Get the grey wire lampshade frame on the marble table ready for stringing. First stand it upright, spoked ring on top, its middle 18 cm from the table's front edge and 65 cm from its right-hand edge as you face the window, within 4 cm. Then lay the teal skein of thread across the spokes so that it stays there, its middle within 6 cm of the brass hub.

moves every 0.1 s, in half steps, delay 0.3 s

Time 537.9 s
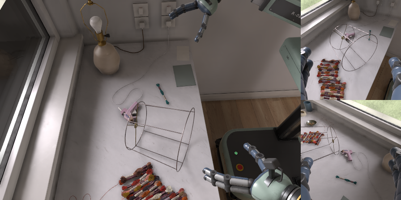C556 R528641431427550454439481577126t500425646i512574647m488574647e595617449 L545644296448552568583513554126t500575645i512426647m488426647e596618270

R500498500 L500498500
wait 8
R500502500t500501500i500499500m500499500 L499500502t500499500i500501500m500501500
R498512499504496499500t500512500i500488500m500488500 L491504511494502502500t500488500i500512500m500512500
R493524496510492499500 L482508522489504505500i500512500m500512500
R488540493518488497500t500511499i500489499m500489499 L469512534483506507500t500489500i500511500m500511500
R484552490522484496500t500507499i500490499m500490499 L459516546478508511500t500493499i500511499m500511499
R482566489525480494500t500506500i500489500m500489500 L452520556474510512500t500494500i500511500m500511500
R481572487530478495500t500506500i500488500m500488500 L447522562471510515500t500494500i500511500m500511500
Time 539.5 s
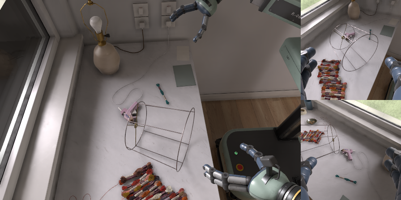C556 R528643431428551454437480575112t500434646i512564647m488564647e594617449 L544645298448553567584515552113t500566646i512436647m488436647e595618272

R481576487532476495500t500506500i500488498m500488498 L444524565469510515500t500494500i500512500m500512500
R482576489532476495500t500507500i500488494m500488494 L442524565469510515500t500493500i500512500m500512500
R481578487531476493500t500508500i500487489m500487489 L442526565469510514500t500492500i500512500m500512500
R482578489531476493500t500509499i500487486m500487486 L442526565469510514500t500491500i500512500m500512500
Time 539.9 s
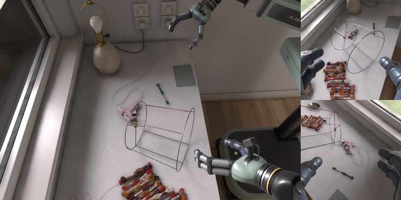C556 R525654429434560454429471564092t500443646i512552647m488552647e588622448 L536649307448559562585528544092t500558646i512448647m488448647e589618281

R481578487532476495500t500509496i500489490m500489490 L442526565467512516500t500491500i500512500m500512500
R484578488532476495500t500509492i500490494m500490494 L442526563467512516500t500491500i500512500m500512500
R483578486532476495500t500510489i500491498m500491498 L444526563469510515500t500491500i500511500m500511500
R484578488532478495500t500512487i500494499m500494499 L444528563469510515500t500489500i500505500m500505500
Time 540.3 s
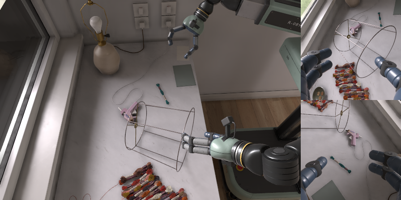C556 R522669427443571458419464547065t500452645i512534636m488534636e580628445 L526654319446565554584543532069t500549646i512462647m488462647e582619295

R484578488532478495500t500510491i500495500m500495500 L444528563469510515500t500488500i500504500m500504500
R486578488532476495500t500508495 L442530563469512515500t500488500
R486578488534476494500t500506499 L442530563469512515500t500497499i500505499m500505499
R486580488534476494500t500505500 L441530561469512515500t500488496i500511497m500511497
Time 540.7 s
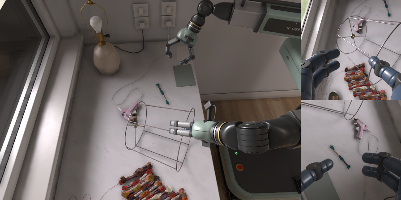C556 R519683425452580465413459527041t500465634i512524631m488524631e572634440 L516659330443569545581556516046t500538646i512474647m488474647e574621308

R486580488532476495500t500504500 L441532560469510515500t500495499i500503499m500503499
R486578489532476495500t500506499i500497499m500497499 L441532560469510515500t500488497i500506498m500506498
R488580489532476495500t500501500i500499500m500499500 L442534557467510516500t500502502i500494502m500494502
R488578489532478495500t500504498i500496498m500496498 L441536555467512514500
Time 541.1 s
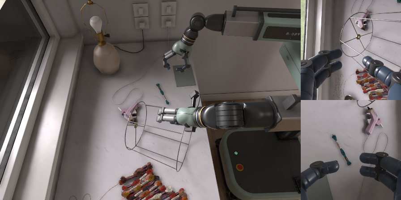C556 R517698423459588475409459505030t500474629i512521631m488521631e566642434 L505665341440571536576565499030t500527645i512479646m488479646e567624321

R488576489530478495500t500500501i500501500m500501500 L443536553469510514500
R489572491530480495500 L443536548473510514500
R491564492525480494500i500502501m500502501 L449536540482506510500
R494554493522484496500 L455534532489504505500
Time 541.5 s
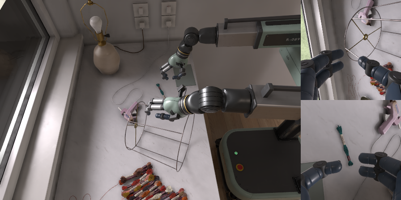C556 R514712422465593487408464484024t500478629i512519630m488519630e560652427 L495671351435571526569570481026t500522645i512479646m488479646e559629334

R496542495516488497500 L465530521
R497530497512492498500 L473522514
R499516498508494500500 L485514506
R499506498
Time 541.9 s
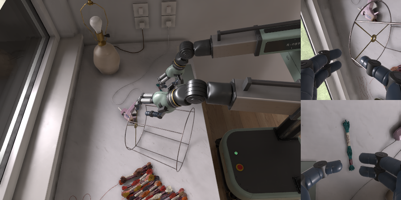C556 R512724421470595498410471468025t500478630i512520630m488520630e555661420 L485678358432570519564570469030t500524645i512477647m488477647e552635343

hold
hold
hold
hold
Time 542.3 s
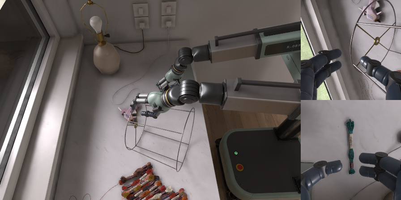C556 R512729420470595502411473463025t500478630i512520630m488520630e555664418 L481681360431570519563570468030t500524645i512477647m488477647e548638345

R502496499 L499496498
L499494498
hold
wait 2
R491504505500500494500 L494506502t500499500i500501500m500501500
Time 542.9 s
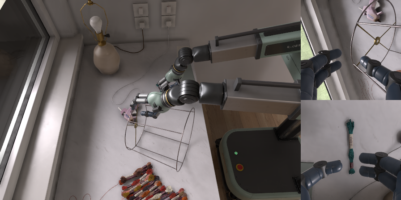C556 R512728420470595502411473462025t500478630i512520630m488520630e555664418 L481681360431570519563571468030t500524645i512477647m488477647e548638345

R484514511498500486500 L489512503t500496499i500504499m500504499
R474528516498500478500 L479522506t500499500i500501500m500501500
R472540519498500473500 L471528507
R474550516500500471500 L465534508
R477552515498500473500 L463538509
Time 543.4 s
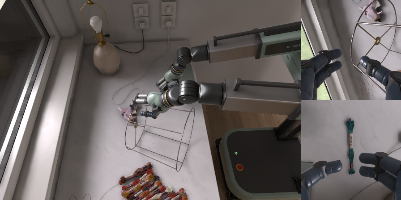C556 R511729421473596502410476462025t500478630i512520630m488520630e552665418 L480682360431570519563571468028t500523645i512477647m488477647e547638345

R484550509499500482500 L467534508
R492542507499500490500t500501499 L471530507t500495500i500505500m500505500
R498532501t500503499i500498500m500498500 L479522506t500497499i500503499m500503499
R500520500t500503500 L483516505t500496500i500504500m500504500
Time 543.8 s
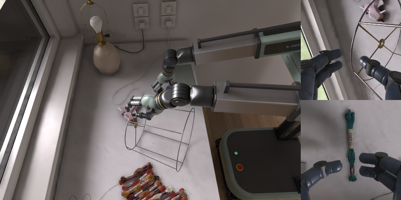C556 R507738424490599501408491463025t500478630i512520630m488520630e537671422 L475688362432570519563570468028t500523645i512478647m488478647e541643347

R500510500t500503499 L490508503t500497499i500503499m500503499
R500504500t500504498i500497499m500497499 Lt500498500i500502500m500502500
Rt500506497i500496498m500496498 Lt500497499i500503499m500503499
Rt500503499i500497499m500497499 Lt500497501i500504501m500504501
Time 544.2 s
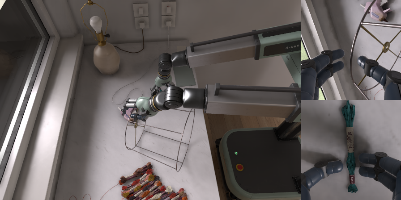C556 R506744425494600500407495463022t500480629i512519630m488519630e533676423 L470692363431570519563570468021t500520645i512481646m488481646e537647348

Rt500503500i500497499m500497499 Lt500497501
Rt500503500i500497499m500497499 Lt500497501i500504501m500504501
Ri500497499m500497499 Lt500495500i500506500m500506500
Rt500503499i500497499m500497499 Lt500495500i500506500m500506500
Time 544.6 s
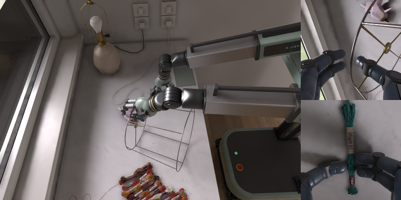C556 R506745425494600500407495463013t500485627i512516629m488516629e533677423 L469693363431570519563570468015t500516645i512484646m488484646e536648348

Rt500503499i500497500m500497500 Lt500495500i500506500m500506500
Rt500501503i500498503m500498503 Lt500495500i500506500m500506500
Rt500497503i500503503m500503503 Lt500495500
Rt500499501i500501501m500501501 Lt500496498i500504498m500504498
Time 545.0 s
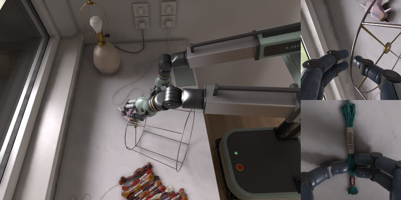C556 R506745425494600500407495463007t500488627i512513628m488513628e533677423 L469693363431570519563570468004t500512645i512490647m488490647e536648348

Rt500500499i500500499m500500499 Lt500493497i500507497m500507497
Rt500503499i500497499m500497499 Lt500491495i500508496m500508496
Rm500497499 Lt500490496i500508497m500508497
Rt500502500 Lt500491496i500507497m500507497
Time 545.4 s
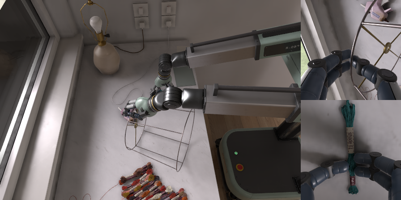C556 R506745425494600500407495463008t500488628i512513630m488513630e533677423 L470693363431570519563571468000t500506645i512496646m488496646e536648348

hold
Lt500493496i500506497m500506497
hold
hold
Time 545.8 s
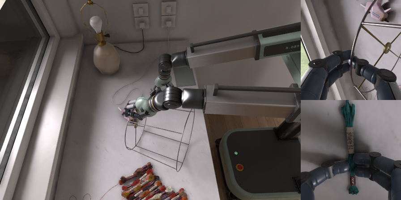C556 R506745425494600500407495463006t500489628i512512630m488512630e533677423 L470693363431570519563571468000t500504644i512498646m488498646e536648348

Lt500492496i500507497m500507497
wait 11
R500488500 L506492498
R500474500 L510486497501500502500
R500452500t500502500 L517476493
R500432500501500502500t500503499 L521466492
R498408501500502508500i500498499m500498499 L519456492501500502500
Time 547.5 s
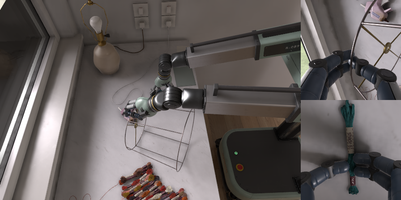C556 R506745425494600500407495463005t500489628i512511630m488511630e533677423 L470693363431570519563570468000t500504644i512498646m488498646e536648348

R496390501500504515500t500504498i500497499m500497499 L511446495501500504500
R492378502500506521500m500496499 L494444500503498503500
R486374502499506523500t500505497i500496498 L478444504503498503500
R480372504499506525500t500506497i500495498m500495498 L465450508503498503500
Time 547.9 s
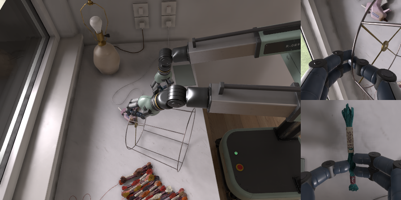C556 R505734425492600501407493463004t500490629i512511630m488511630e534668423 L473688362431570519563571468000t500505644i512498646m488498646e540644347

R475374506500506527500 L459454510
R469374507500506527500 L456458513503498503500
R465376508500506527500 L454462514
R463382509502506527500 L455460516t500491496
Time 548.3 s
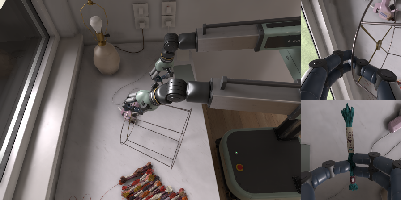C556 R503713425479598501408481466004t500490629i512511630m488511630e540650423 L470679363429568520561573470000t500505644i512498646m488498646e538637347

R463390509501506525500 L460458514501500502500
R464404506501506523500 L479460508
R466418506499506519500 L498464501
R475436506500504515500 L515472495
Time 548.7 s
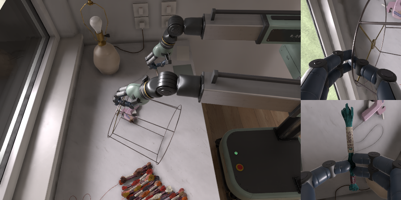C556 R496691427464593502411466470003t500490629i512510630m488511630e544634423 L462672365428567520561574471000t500505644i512498646m488498646e530632349

R483452505499502511500 L521482492
R490472503
hold
R498496501501500502500 L504498499
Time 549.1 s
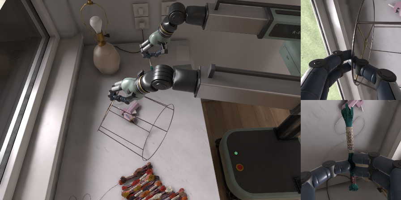C556 R490676428453588504415456472003t500490629i512510630m488511630e544624424 L460666366428566520560575471000t500505644i512498646m488498646e528627350

hold
hold
hold
Rt500506496
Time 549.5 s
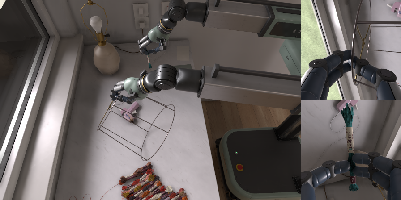C556 R489672429451587504416453473003t500490629i512510630m488511630e544622424 L461665365428566520560575471000t500505644i512498646m488498646e530626349

hold
hold
hold
hold
hold
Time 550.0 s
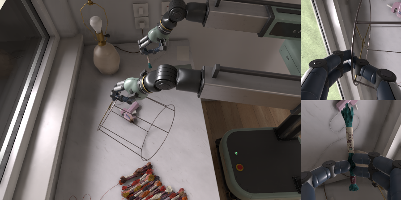C556 R489673429450587504416453473003t500490629i512510630m488511630e544622424 L462665365428566520560575471000t500504644i512498646m488498646e530627349

L515494494
L530492489500498500500
L551490481501494496500
L562490477501488489500
L570492475501482481500t500494497i500505498m500505498
L570494477502478472500
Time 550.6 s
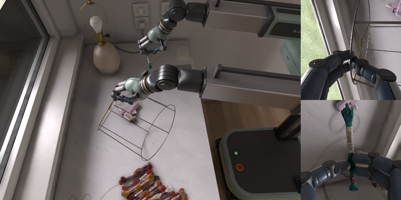C556 R489673429450587504416453473003t500490629i512510630m488511630e544622424 L463665364428566520560575472000t500504644i512498646m488498646e532626349

L567496480502476466500
L561496486506474465500
L556500492509474466500
L553504497512472469500
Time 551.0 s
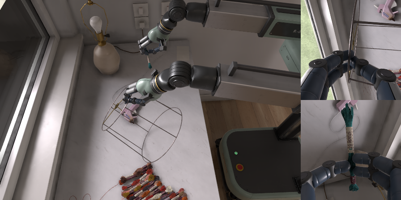C556 R489673429450587504416453473003t500490629i512510630m488511630e544622424 L475664360433573514570568478000t500504644i512498646m488498646e541622348

L557508504515470479500
L564514510517466487500
L573518522521464494500
L580520530522464496500
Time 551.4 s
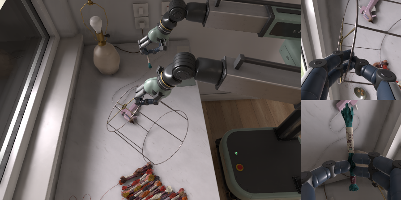C556 R489673429450587504416453473003t500490629i512510630m488511630e544622424 L487665358449585508585552496000t500504644i512498646m488498646e543616349

L585526541522468496500
L588532549518474497500t500495498i500504498m500504498
L590538548513482496500t500497499i500502499m500502499
L589542546508490498500t500498499
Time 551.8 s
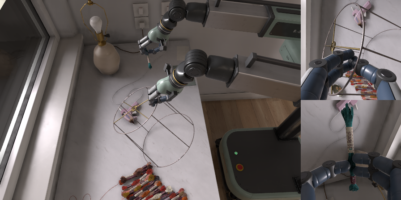C556 R489673429450587504416453473003t500491629i512510630m488511630e544622424 L498668361451587508586547518000t500504644i512498646m488498646e552618352

L589548540t500497499i500503499m500503499
L586552535
L578554531
L570554525t500496498
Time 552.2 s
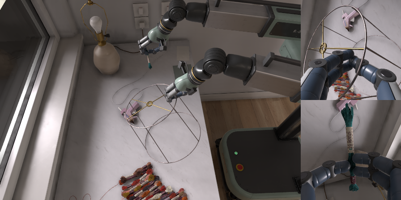C556 R489673429450587504416453473003t500491629i512510630m488511630e544622424 L514674369451587509584544533000t500505645i512497646m488497646e567624357

L560550518
L550544514t500495498i500504498m500504498
L541534511t500494498i500505498m500505498
L532524509t500493496i500506497m500506497
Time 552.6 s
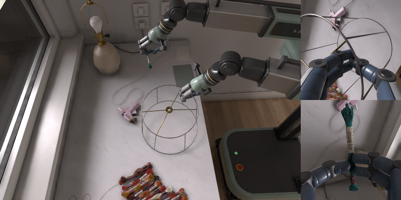C556 R489673429450587504416453473003t500490629i512510630m488511630e544622424 L529685375451587509584544533000t500505645i512497646m488497646e584634361

L523514508t500494497i500505498m500505498
L516508506t500493496i500506497m500506497
Rt500507495m500496499 Li500507497
Lt500492496m500507497
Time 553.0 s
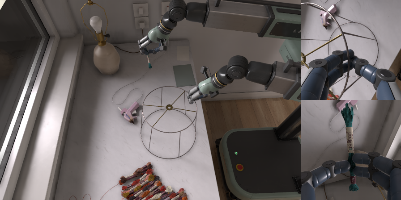C556 R489673429450587504416453473003t500491629i512510630m488511630e544622424 L536691377451587509584543533000t500504645i512497646m488497646e589638362

L502498499t500491496i500508497m500508497
hold
hold
Li500508496
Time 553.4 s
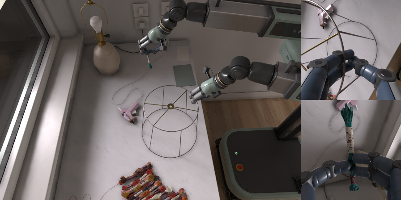C556 R489673429450587504416453473003t500491629i512511631m488511631e544622424 L538692378451587509584543533000t500504644i512498646m488498646e590638362

hold
hold
hold
hold
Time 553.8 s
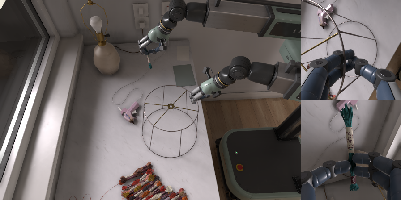C556 R489673429450587504416453473003t500491628i512511631m488511631e544622424 L538692378452587509584543533000t500504645i512498646m488498646e590638362

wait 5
Rt500506496m500495497
hold
hold
hold
hold
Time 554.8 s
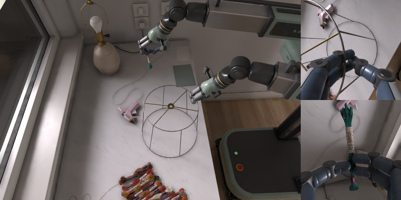C556 R489673429450587504416453473003t500491628i512511631m488511631e544622424 L538692378452587509584543533000t500504645i512498646m488498646e590638362

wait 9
Lt500492496i500506497m500506497
Lt500502499i500497499m500497499
Lt500515500i500484500m500484500
Lt500520501i500483500m500483500
Lt500518501i500481501m500481501
hold
Lt500504500
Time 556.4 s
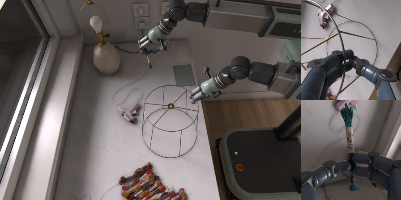C556 R489673429450587504416453473003t500491628i512511631m488511631e544622424 L538692378452587509584543533000t500507644i512495646m488495646e590638362

Li500498500
R504498493 L504492499
R513498480498500499500 L512478498
R526496461 L519458494
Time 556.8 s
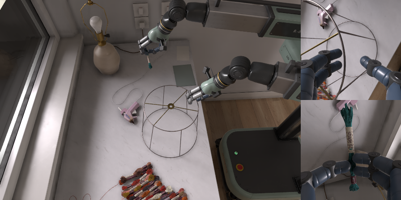C556 R489673429450587504416453473003t500491628i512511631m488511631e544622424 L538692378452587509584543533031t500525645i512476647m488476647e590638362

R537496443495498497500 L524434491
R546496430495496497500 L520418475
R551498420493496498500 L507410448498498501500
R554500415493496496500 L492414419496498499500
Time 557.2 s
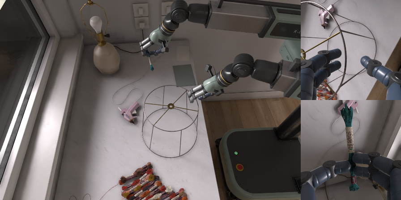C556 R491672425451587503416453473003t500491628i512511631m488511631e545622422 L540688377452587509584543533032t500525645i512476647m488476647e592636362

R555500411491496497500 L482430397494496500500
R555500411491496497500 L476446384492496500500
R555502411493496496500 L474460376492496500500
R555504411493496496500t500505497i500494497m500494497 L472470373492496500500
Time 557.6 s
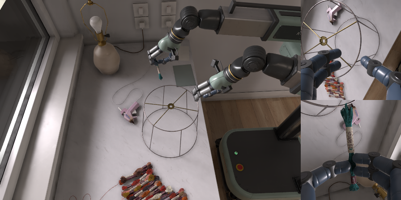C556 R500672410452588498416453473003t500491628i512511631m488511631e553622413 L541673367451587508584544533032t500525645i512476647m488476647e594625356

R553506411493496496500 L472478371492496500500
R550508410491496498500 L470484371492494500500
R549510412491496498500 L470486371492494500500
R546512415493496498500 L472490377492496500500
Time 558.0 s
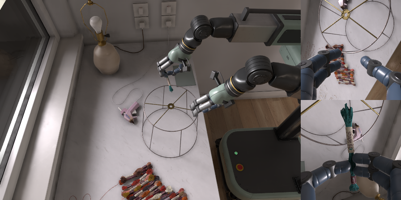C556 R510673394454588493415454473003t500491628i512511631m488511631e561622402 L536666346451587503583545533032t500525645i512476647m488476647e590618342

R540514425495496497500 L473492387492496500500
R532514438495498497500 L478496404492496502500
R524514453 L482496424494496502500
R515510466 L488498447
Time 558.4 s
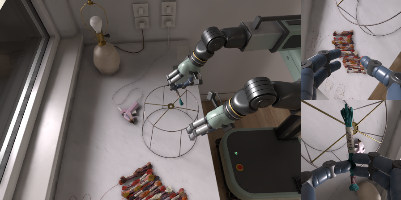C556 R518675379455588488416453474003t500491629i512510631m488511631e569624392 L530664323451587498582547533032t500525645i512476647m488476647e585616327

R509506481 L493498471
R504500493500498500500
hold
hold
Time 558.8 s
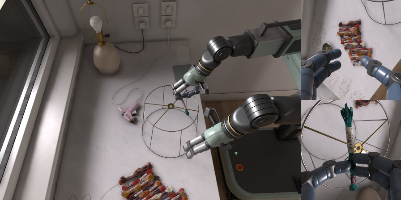C556 R522678370456589486415454474003t500491629i512510631m488511631e572626386 L527663310451587495581548533032t500525645i512476647m488476647e581616317

hold
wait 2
L499500502
R500500500
hold
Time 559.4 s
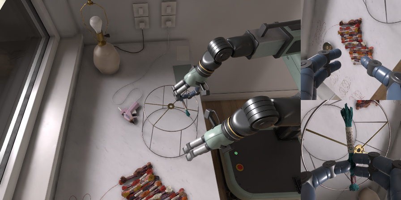C556 R522678370456589486415454473003t500491629i512510631m488511631e573626385 L527663309451587494581548533032t500525645i512476647m488476647e581616316

hold
R500498500
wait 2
R500504500
R500512500
R500522500
R501530502
R501532502
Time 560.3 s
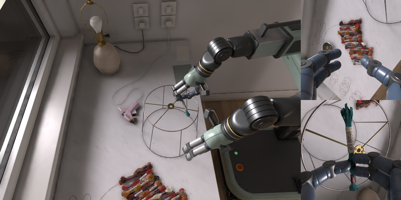C556 R522678370456589486416454473003t500491629i512510631m488511631e573626385 L527664310451587494581548533032t500525645i512476647m488476647e581616317

R501528502
R500522500
R500516500t500505497i500495497m500495497
R500508500t500502499i500498499m500498499
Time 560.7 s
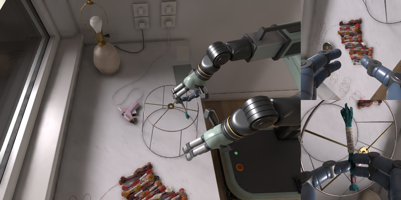C556 R522683370456589486415454473003t500491629i512510631m488511631e573630385 L527664310451587494581548533032t500525645i512476647m488476647e581616317

Rt500499500i500501500m500501500
R500500500t500497500i500503500m500503500
Rt500495500i500505500m500505500
Rt500493500i500505500m500505500
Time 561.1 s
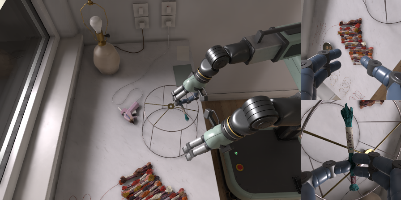C556 R522686370456589486415454473003t500491629i512510631m488511631e573633385 L527664310451587494581548533032t500525645i512476647m488476647e581616317

hold
hold
hold
Rt500499501
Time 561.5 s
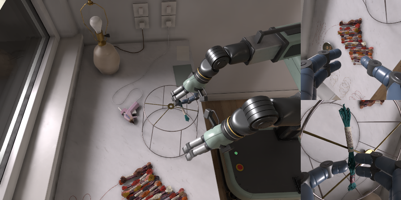C556 R522686370456589486416454473011t500486629i512514631m488515631e573633385 L527664310451587494581548533032t500525645i512476647m488476647e581616317

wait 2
R505488503t500494500i500507500m500506500
R512474507
R520454513
R529440519
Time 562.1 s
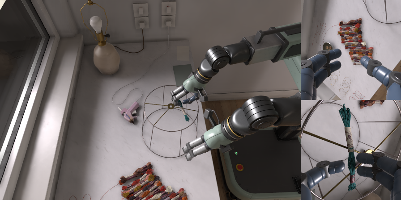C556 R522686370456589486415454473017t500482630i512516631m488517631e573633385 L527664310451587494581548533032t500525645i512476647m488476647e581616317

R536426529501502502500t500499500
R540416536502502506500
R537420539502502506500
R532432536502502506500
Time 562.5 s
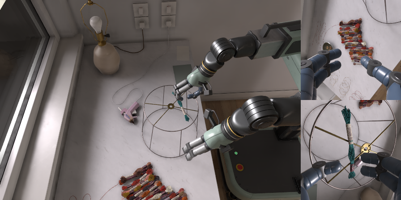C556 R526678372456589486416453473029t500476629i512523631m488522631e576628387 L526664310451587494581548533032t500525645i512476647m488476647e581616317

R524448530503502503500
R516462525
R508478514
hold
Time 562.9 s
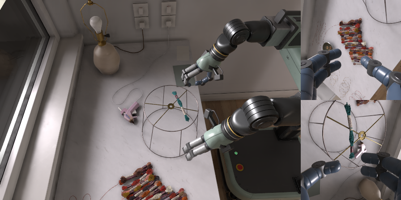C556 R532665378452587487417451474030t500476629i512523631m488522631e584618392 L527664310451587494581548533032t500525645i512476647m488476647e581616317

hold
R500498500
hold
hold
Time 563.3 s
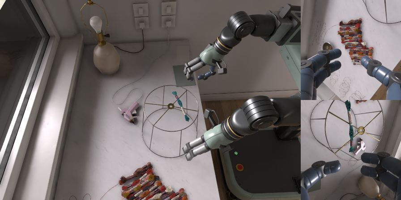C556 R534661381452587489417451474030t500476629i512523631m488522631e586615393 L527664310451587494581548533032t500525645i512476647m488476647e581616317

hold
hold
hold
hold
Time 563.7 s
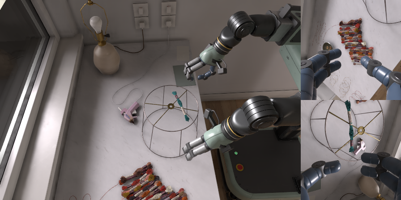C556 R534661381452587489417451474030t500476629i512523631m488522631e586614393 L527664310451587494581548533032t500525645i512476647m488476647e581616317

hold
hold
hold
hold
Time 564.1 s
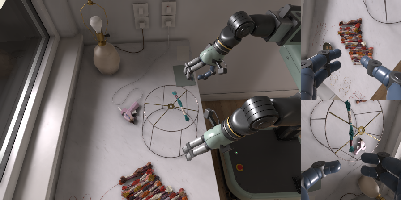C556 R534661381452587489417451474030t500476629i512523631m488522631e586614393 L527664310451587494581548533032t500525645i512476647m488476647e581616317

done
